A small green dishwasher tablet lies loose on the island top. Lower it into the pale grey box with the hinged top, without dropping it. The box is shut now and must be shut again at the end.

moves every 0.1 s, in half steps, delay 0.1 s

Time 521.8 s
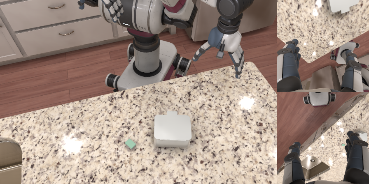C552 R461627440500600500591500458126t500425645i523574647m500574647r477574647e417601497 L559655398500600500409500542126t500576645i523426647m500426647r477426647e508601459

hold
R503504497500502497500 L500502497499502502500
R505510491501508493500 L499506494497504503500
R510522482499516486500 L499514489494508508500e505500497
R516536472498524477500 L498522483487514513500e508500494
R523550462498534467500 L496530476483520517500e513498490
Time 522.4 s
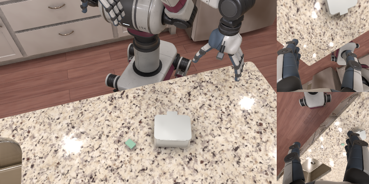C552 R462630437507600499587493450126t500425645i523574647m500574647r477574647e415602496 L559657396496600497411498546126t500576645i523426647m500426647r477426647e509600459

R529562452499542460500 L497536472479524522500e524494486
R533568447497546456500e434542479 L498540467478526523500e534494481
R535572446496548455500e428548480 L497542466477526525500e536498475
R535572446497550453500 L495542465477526525500e532506467
R535570448497550453500 L497540466477526525500e530514457
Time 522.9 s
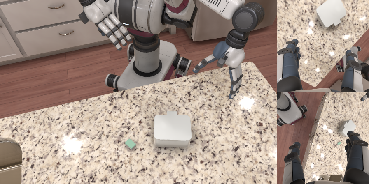C552 R471647424540591488553466422126t500425645i523574647m500574647r477574647e402611492 L558667388473595482425492566126t500576645i523426647m500426647r477426647e516600454

R536570450497548453500 L498542467477526525500e531518450
R536572447496548455500 L497544466477526525500e533524444
R536574447496548455500 L497542466478526523500e536530441
R539574447497550453500 L498544465478526523500e538538438
R539572447495550452500 L498544465477526525500e550536443
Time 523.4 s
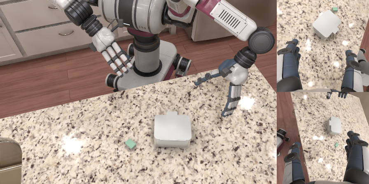C552 R482665409562569463498454411126t500425645i523574647m500574647r477574647e392618490 L556678379448581473446493584126t500576645i523426647m500426647r477426647e525605441

R541574451496548455500 L498544465477526525500e565530453
R542572452496548455500 L498542465477528525500e573526462
R540572448496550455500e607480461 L498542465477526525500e579534461
R537572445496550455500e615504449 L497544463477526525500e579540461
R536574444497550456500 L495544465477526525500e577548463
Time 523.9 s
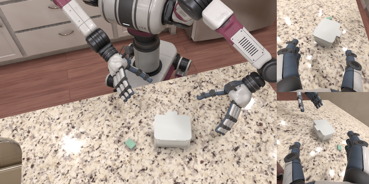C552 R492684395562541433443465426126t500425645i523574647m500574647r477574647e407616483 L555689369425561474469502595126t500576645i523426647m500426647r477426647e542614428

R537568452496546461500 L497540469479524522500e577548470
R533558460497540466500 L499534473482520519500
R524542471498530475500e527568452 L498524477486514514500
R515528481498520483500e499560463 L497516487492508509500
R505516491498512490500e498534480 L497508495496504505500
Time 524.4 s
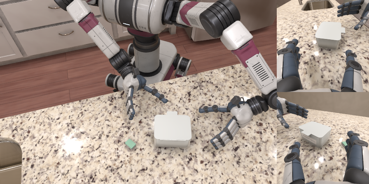C552 R500698384546523414414486451126t500425645i523574647m500574647r477574647e427628469 L554698362412543481486514598126t500576645i523426647m500426647r477426647e559626420

Re501512493
R501500498 L501498498
hold
hold
hold
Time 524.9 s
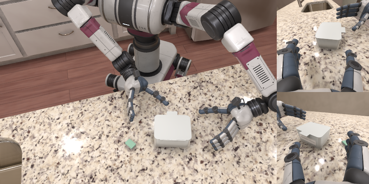C552 R500699383543521412412488454126t500425645i523574647m500574647r477574647e427632466 L554698362411542482487515598126t500576645i523426647m500426647r477426647e561628419

L497502500
R501500498 L489504501
R503500497 L479510501500502500500
R504502493 L462520499
R505502491500498500500 L446526499500502500500
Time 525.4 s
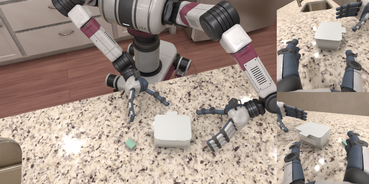C552 R501699383543521412412488454126t500425645i523574647m500574647r477574647e427633466 L551700362411542482487515598126t500576645i523426647m500426647r477426647e559628419

R506502489 L438530500500502500500
R505502488e494512495 L438532500t500496500i500504500m500504500r500504500
R506504489e494518492 L445528501500502500500t500495500i500505500m500505500r500505500
R505504488 L452522502t500495500i500505500m500505500r500505500e469506493
R506502489 L462518502500502500500t500496500i500504500m500504500r500504500
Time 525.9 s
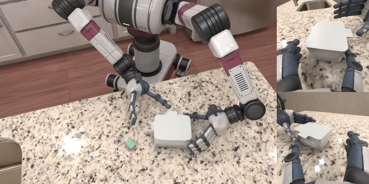C552 R502700380544521413412488453126t500425645i523574647m500574647r477574647e427636465 L535707362411542484489515598124t500572645i523430647m500430647r477430647e552629417

R506502489 L472512500t500496500i500505500m500505500r500505500
R506502489500498500500 L483506502
R505504491e495516493 L492504504t500497500i500504500m500504500r500504500
R505504488e489518494 L496502502t500497500i500504500m500504500r500504500
R505502488e491520492 Li500504500m500504500r500504500
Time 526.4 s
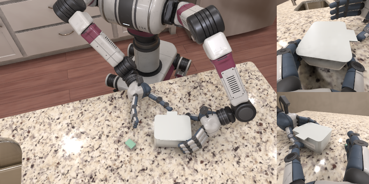C552 R504701377545521413413488453126t500425645i523574647m500574647r477574647e427638463 L530710362410542484490515598113t500567645i523437647m500437647r477437647e548630417

R506502489 L500500503t500497500i500504500m500504500r500504500
R505502488 Lt500502500i500504500m500504500r500504500
R505502491 Li500499500m500504500r500504500
R505502491 L500500503m500504500r500504500
R504500493 Lm500504500r500504500
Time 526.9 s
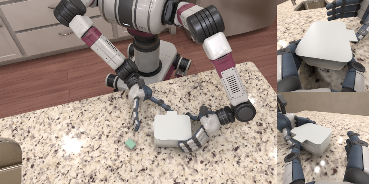C552 R505701374545521413413488452126t500425645i523574647m500574647r477574647e427642462 L530710362410542484490515598108t500568645i523440647m500442647r477442647e548629417

R504500493e493514496 Lm500504500r500504500
R504500493e488518495 Lm500499500r500504500
R504500493e491516495 Lm500499500r500504500
R505500494 L500500500r500504500
R505500494 Lr500505500
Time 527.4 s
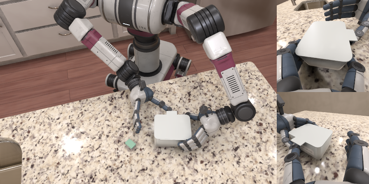C552 R506701372545521413413488453126t500425645i523574647m500574647r477574647e426645461 L530710363410542484490515598107t500568645i523438647m500444647r477448647e548629417

R504498495 Lr500505500
R504494495e494508498 Lt500498500r500499500
R502488494e488510498 Lt500482502i500507501m500507501r500506500
R499482494e489502501 Lt500467501i500515502m500514501r500513500
R500476497 Lt500458498i500521502m500520500r500520499
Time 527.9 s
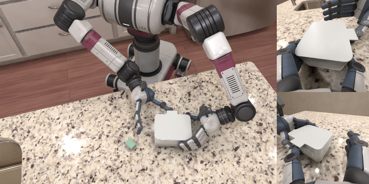C552 R507700371545521413413488452126t500424645i523574647m500574647r477574647e425647460 L530710363410542484490515598102t500564646i523439647m500445647r477450647e548629417

R500472497 Lr500520499
R497470495 Lt500458497i500521501m500519500r500523498
R495466491 Li500519501
R492460488
R490458487
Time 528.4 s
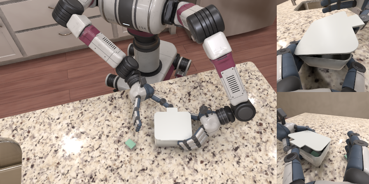C552 R506692369545521413413488452126t500424645i523574647m500574647r477574647e425642462 L530710363410542484490515598097t500563645i523444646m500449647r477452646e548629417

R492466488
R495478493
R498490496t500501501
R498496499 L500500500500502500500
hold
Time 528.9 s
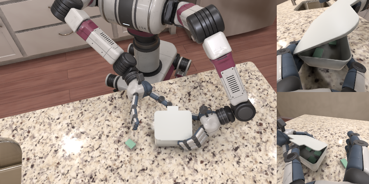C552 R505685367545521413413488452126t500424645i523574647m500574647r477574647e425638464 L530710363410542484490515598097t500563645i523444646m500449647r477452646e548629417

Rt500502500
hold
R497504500 Lt500478502i500508502m500508501r500511500
R492510501 Lt500501500i500500501m500500501r500500501
R483520502 Lt500501500i500499500m500498500r500498500
R475532502 L501498498t500502500i500498500m500497500r500497500
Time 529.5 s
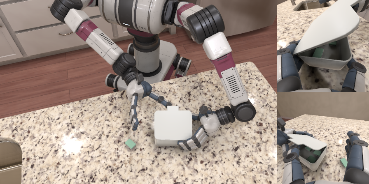C552 R504686367545521413413488452126t500425645i523574647m500574647r477574647e424639464 L530710363410542485490515598098t500565645i523443646m500449647r477452647e548629417

R473538501t500499500 Lt500502500i500497500m500496500r500496500
R477536502 L503498497t500504500i500493500m500490500r500488500
R486530501 L501492498500498497500t500508500i500489500m500486500r500485500
R493524502 L498482499498496493500t500505500i500492500r500485499
R497516500 L496460499495494488500t500501500i500496500e467460524
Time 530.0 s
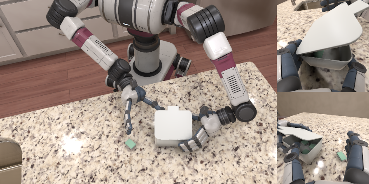C552 R499695367545521413413488452126t500424645i523574647m500574647r477574647e418645462 L530709362411542484490515598114t500570644i523436646m500439647r477441647e548629417

R499508502 L494436501492492481500r500496500e451444537
L491420498491490477500t500498501
L491416492492490475500t500498501
L493422484492490475500
L493426476492490475500e437468544
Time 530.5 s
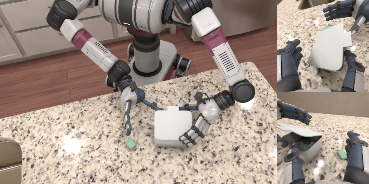C552 R498696368545520413413489453126t500425645i523574647m500574647r477574647e417647462 L529693361421555475486524596121t500571645i523431646m500433647r477432647e536614428

R500504500500498503500 L493430474491490477500t500499500e424488533
L491436470492490478500e431498524
L491442464492492478500e448500519
L492450460492490478500
L494456454491490477500
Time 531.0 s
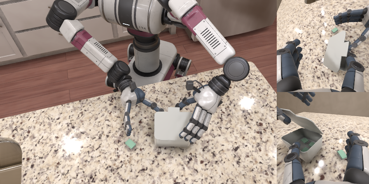C552 R498697368545521413413490452126t500425645i523574647m500574647r477574647e417647462 L527675354437569464484534593119t500570645i523431646m500433647r477432647e520610436

Rt500499500 L492462450491490477500
L493468445489490478500
L492476441489490478500
L493482445491490480500e476526485
L493488455494492482500
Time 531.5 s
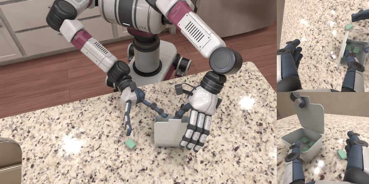C552 R498697367545521413413489452126t500424645i523574647m500574647r477574647e417647462 L526666340456577454484544588120t500570645i523431646m500433647r477432647e513613436

R500502503 L486492483498502483500t500492500i500510501m500508500r500508500
R501498506 L475494521504514483500t500488500i500514501m500511500r500512500
R499494523t500500499 L457504552509524479500m500511500r500511500
R495492547 L438520566514534473500t500492500i500512500m500510500r500511500e451504527
R490494578 L423544558518542468500t500495500i500511500m500511500r500511500e443526515
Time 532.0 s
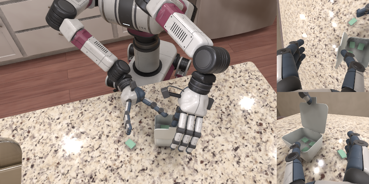C552 R498696369545521413413489452126t500425646i523574647m500574647r477574647e416646462 L521665340467584457498545589101t500560645i523443647m500442647r477442647e506616437

R488502602 L414572538522544467500t500495500i500511500m500511500r500511500e453536503
R487510604 L411592523524544468500t500494500i500512500m500511500r500511500e478528492
R488508584e484486513 L411592517521544468500t500492500i500512500m500511500r500512500e491524485
R495504556t500500501 L411590517520544470500t500491500i500512500m500511500r500512500e491532480
R498504524 L410592514520542470500t500490500i500511500m500512500r500512500e490544471
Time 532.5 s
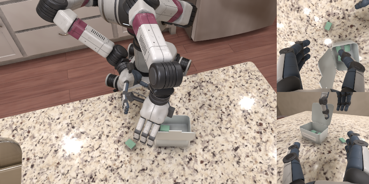C552 R495696393545521413413488452126t500424644i523574647m500574647r477574647e409638467 L499683350482597484544522587078t500553646i523459647m500457647r477457647e497623438

L423576512518534476500t500490500i500505500m500505500r500505500e492544475
Rt500501500 L447552511511524483500t500490500i500505500m500505500r500505500e495536478
L471528507505514491500t500491500m500504500r500503500e499518489
R500502500 L489512504503506497500t500489500
Lt500496499i500503499m500504499r500504499
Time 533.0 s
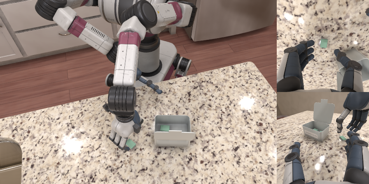C552 R495697396545521413413488452126t500425645i523574647m500574647r477574647e408637468 L483700354499600499568501574057t500542646i523468647m500467647r477467647e495632432

Lt500486497i500508498m500509498r500509498
L500500500t500497499i500501500m500501500r500501500
Lt500492499i500503500m500503500r500503500
L501508498t500501501i500498501m500499501r500498501
L503514500t500497500i500501500m500502500r500502500
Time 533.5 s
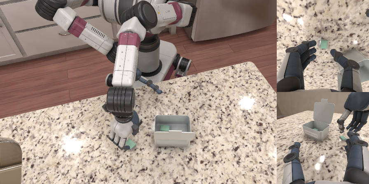C552 R495697396545521413413488452126t500425645i523574647m500574647r477574647e408638468 L482701354500600500569500573040t500530644i523473646m500473646r477473646e495633432

L503526503t500500501i500499500m500499500r500499500e501500498
L502536504e503500497
L502540504m500499500r500499500e502502494
L503538503
L502528501
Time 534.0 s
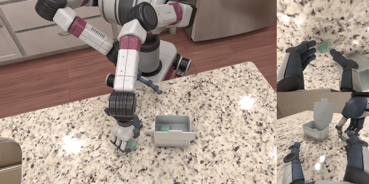C552 R495697396545521413413488452126t500425645i523574647m500574647r477574647e408638468 L483708354500600500569500573039t500529645i523473646m500473647r477473646e495633431

L502518501
L500510500
hold
hold
Lt500495500i500504500m500504500r500504500
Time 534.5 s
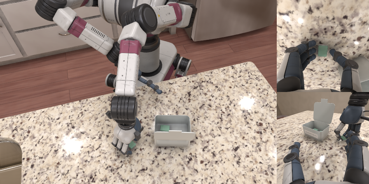C552 R495697396545521413413488452126t500425645i523574647m500574647r477574647e408638468 L483712355500600500569500573039t500529645i523473646m500473647r477473646e495634431

Lt500494500m500505500
Li500504500r500504500
Lt500494500i500504500m500505500r500504500
Lt500494500i500504500m500505500r500504500
Lt500494500i500504500m500505500r500504500
Lt500494500i500504500m500505500r500504500
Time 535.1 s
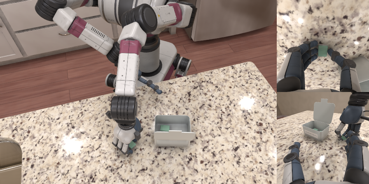C552 R495697396545521413413488452126t500425645i523574647m500574647r477574647e408638468 L483712354500600500569500573025t500522645i523478646m500479647r477478646e495634431

Lt500500499i500504500m500500499r500504500
Lt500500499i500504500m500500499r500504500
Li500499500r500505500
Lt500495499i500500499m500502500r500500499
Lt500491497i500502499m500504499r500501499
Lt500487496i500505499m500506499r500502499
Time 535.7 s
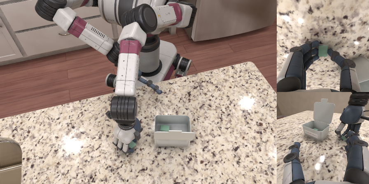C552 R495697396545521413413488452126t500425645i523574647m500574647r477574647e408638468 L483712354500600500569500573024t500522645i523481646m500480646r477483647e495634431

Lt500491497i500504499m500505499
Lr500504499
Li500504499
hold
Lm500506499
hold
Li500505499m500506498
L500496500t500491498
L500488500m500507498r500505499
L502468501500504500500t500491497
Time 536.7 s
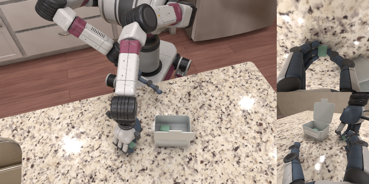C552 R495697396545521413413488452126t500425645i523574647m500574647r477574647e408638468 L483712355500600500569500573022t500519645i523482646m500480647r477482646e495634431

L502446501498510499500
L505422507496520499500t500490496
L511408515494534498500i500505498m500507498
L528414529493546496500
L550440546491552495500r500505498e510426563
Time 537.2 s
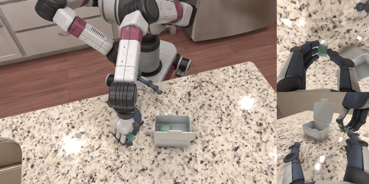C552 R495697395545521413413488452126t500425645i523574647m500574647r477574647e408638468 L484696356501600497579501562021t500519645i523482647m500480647r477482647e497626435

L576468550491552495500e518428567
L598488542491552495500e537434549
L612500525493552496500e560442528
L617500509493550496500e574452511
L601500500494542495500
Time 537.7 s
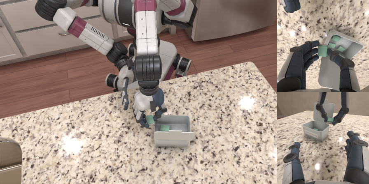C552 R495697396545521413413488452126t500425645i523574647m500574647r477574647e408638468 L505688366500599488598502519022t500519645i523482646m500480647r477483646e506607449

L572500497495530496500
L540500499497518497500
L516498500
hold
hold
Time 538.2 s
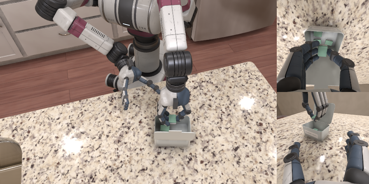C552 R495697396545521413413488452126t500425645i523574647m500574647r477574647e408638468 L522688366499599484600500494022t500519645i523482646m500480647r477483646e518602449

hold
L504506495501504498500
L506514492504510495500
L511528486504520493500
L514538480503526490500
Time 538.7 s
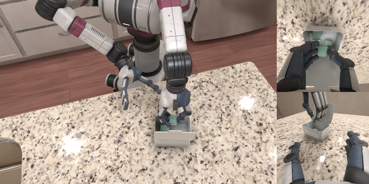C552 R495697396545521413413488452126t500425645i523574647m500574647r477574647e408638468 L522689365500599485600499491022t500519645i523482646m500480647r477483646e518603448

L514546480506528489500m500508497
L510550485506528489500
L508550491505524491500
L503546497506518492500e491522477
L500536500504510495500e488518483
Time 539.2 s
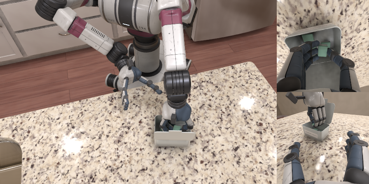C552 R495697395545521413413488452126t500425645i523574647m500574647r477574647e408638468 L525701361506599490594491467021t500519645i523482646m500480646r477483646e520608439

L498526499
L500516500
L500510500500500500500t500492498i500504499m500506498r500503499
Lt500497500i500501500m500502500r500501500
Lt500501500i500499500m500499500r500499500
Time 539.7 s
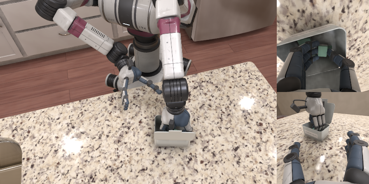C552 R495697396545521413413488452126t500425645i523574647m500574647r477574647e408638468 L525708361507599491592490463021t500519645i523482646m500480646r477483646e519611436

Lt500502500i500498500m500498500r500498500
Lt500503499i500496500m500496500r500496500
Lt500504500i500495500m500496500r500495500
Lt500505499i500495500m500496500r500495500
Lt500504500i500497500m500499500
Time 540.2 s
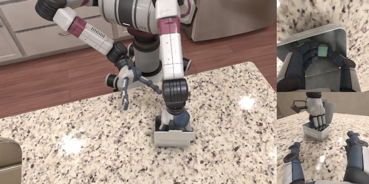C552 R495697396545521413413488452126t500425645i523574647m500574647r477574647e408638468 L525708361508599491592490463028t500523645i523479646m500477647r477479646e519611436

hold
Lt500502500
Lt500502500
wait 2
R501500496 L502490501
R502502488 L502478501497500500500
R502506478 L500464503495496503500
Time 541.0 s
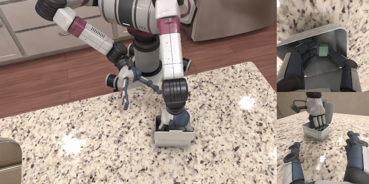C552 R495697395545521413413488452126t500425645i523574647m500574647r477574647e408638468 L525707361508599491592490463033t500527645i523476646m500476647r477476646e519611436

R503508468 L499456504492490506500t500504500i500495500m500495500r500495500
R504510464 L499458507492480509500t500509500i500490500m500490500r500490500
R502508463 L501462508493472512500m500491500
R502510463 L501464511493468512500
R503510461500498500500 L499462507491468511500
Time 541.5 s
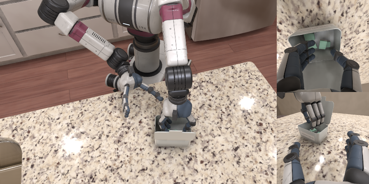C552 R496699387545521413413488452126t500425645i523574647m500574647r477574647e410641466 L525697363503599485597494476047t500533645i523468646m500468647r477469646e520605443

R505508463 L497448495490474510500e490486528
R504508464 L491430480488484508500
R502508466 L488414467486492504500e490492518
R503506468 L486406457486498501500e490498510
R505506475 L485416443484500500500e495508491
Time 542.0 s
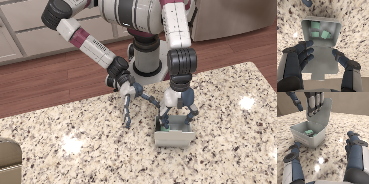C552 R497701377546521414414488451126t500425645i523574647m500574647r477574647e413646463 L524681359499597475600500496052t500535645i523466646m500466647r477466646e519601450

R505504478 L486438429484500500500e503516471
R503502484 L492472413483500502500e505528453
R500500490 L496498408483500502500
L497530428486500501500
L497548456
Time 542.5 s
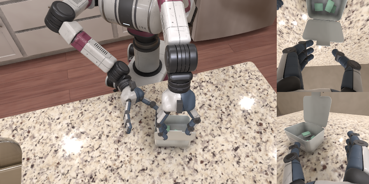C552 R497702373546521414414488451126t500425645i523574647m500574647r477574647e415649462 L521668340498593462600500496052t500535645i523466646m500466647r477466646e519607441

L500542500498500499500
R502498501 L502526535506500499500
L502506561510500500500
L504498571513500500500
L504502573514500499500
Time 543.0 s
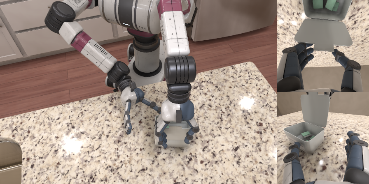C552 R498702372546521414414488451126t500425645i523574647m500574647r477574647e415649462 L521675341498593463600500496052t500535645i523466646m500466647r477466646e519607441

L503514575514500499500e488478539
L502530569514500499500
L503540562514500499500e485492521
L504552552516500500500e487500510
L503558544514500499500
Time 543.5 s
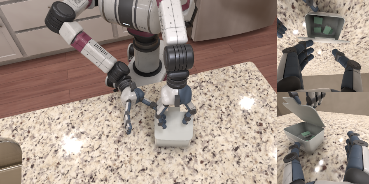C552 R498702372546521414414488451126t500425645i523574647m500574647r477574647e415649462 L522681360499596474600500496052t500535645i523466646m500466647r477466646e516601451

L500558531511500499500
L500548518508500499500
L502536510
L500528503
L499526502
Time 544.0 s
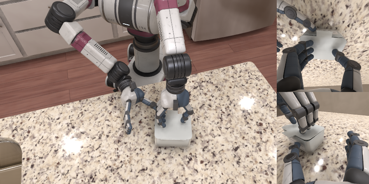C552 R498702372546521414414488451126t500425645i523574647m500574647r477574647e415649462 L522694368500598482600500496052t500535645i523466646m500466647r477466646e515603450

L500526500i500500501
L502530501
L502530501i500499503
Li500498504
L504530501501502496500i500498505
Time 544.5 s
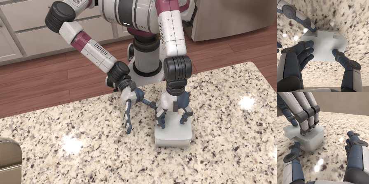C552 R497702373546521414414488451126t500425645i523574647m500574647r477574647e415649462 L522695368498598482600502497052t500536645i523467644m500466647r477466646e516603448

Li500497505
Li500497506
hold
Li500496506
L502530501
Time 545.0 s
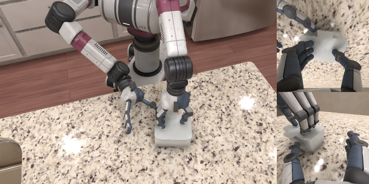C552 R497702373546521414414488451126t500425645i523574647m500574647r477574647e415649461 L522695368497599484600502496052t500536645i523467645m500466647r477466646e517603448

R501498493
Li500495505
R502498494 Li500494505
hold
Li500493505
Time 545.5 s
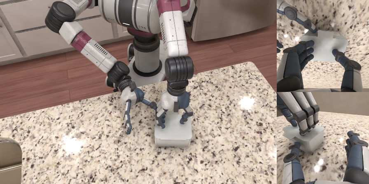C552 R498702372546521414414488451126t500425645i523574647m500574647r477574647e415649461 L522695368496599484600503496052t500536645i523468645m500466647r477466646e517603447

Li500492505
R496500499 L503526500
R488496505 L502516501i500491505
R476490514 L505498504e479500513
R460480527 L512474507i500491504e480492525
R447474536 L526452516t500507500i500485501m500493500r500493500e468492536
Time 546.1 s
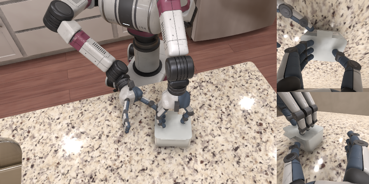C552 R495701374546521414414488451126t500425645i523574647m500574647r477574647e412648462 L523694368497599484600502496052t500536645i523466649m500466647r477466646e517603448

R442472543 L548436529t500511500i500489498m500488500r500488500e454496540
R448480538 L559446536i500495496r500489500e455502533
R461488525 L552462528i500500497e468504520
R476496514 L539480519i500502498e482504509
Li500501499e490504502
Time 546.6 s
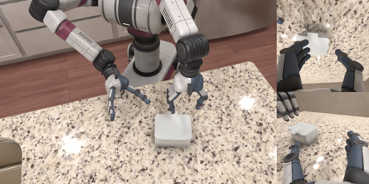C552 R482695383546521414414488451126t500425645i523574647m500574647r477574647e399640470 L534681375499598482600500496072t500545645i523453648m500456647r477455647e508602457

R499502502 L504502501
hold
hold
hold
hold
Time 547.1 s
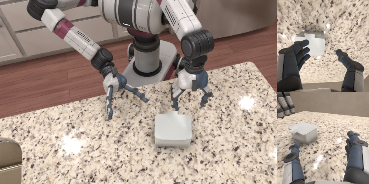C552 R481694384546521414414488451126t500425645i523574647m500574647r477574647e398640471 L536680376499598483600500496074t500546645i523455647m500455647r477455646e507602457

R498506499
R499508502 L500506500
L500506500
hold
hold
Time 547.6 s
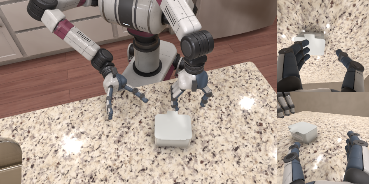C552 R481695384546521414414488451126t500425645i523574647m500574647r477574647e397640471 L536680376499598483600500496074t500546645i523455647m500455647r477455646e507602457

hold
hold
hold
hold
hold
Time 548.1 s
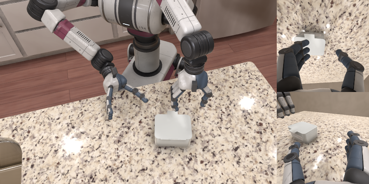C552 R481695384546521414414488451126t500425645i523574647m500574647r477574647e397640471 L536681376499598483600500496074t500547645i523455647m500455647r477455646e507602457

hold
hold
hold
hold
hold
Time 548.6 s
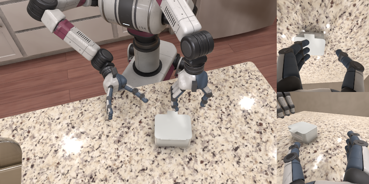C552 R481695384546521414414488451126t500425645i523574647m500574647r477574647e397640471 L536681376499598483600500496074t500547645i523455647m500455647r477455646e507602457

done
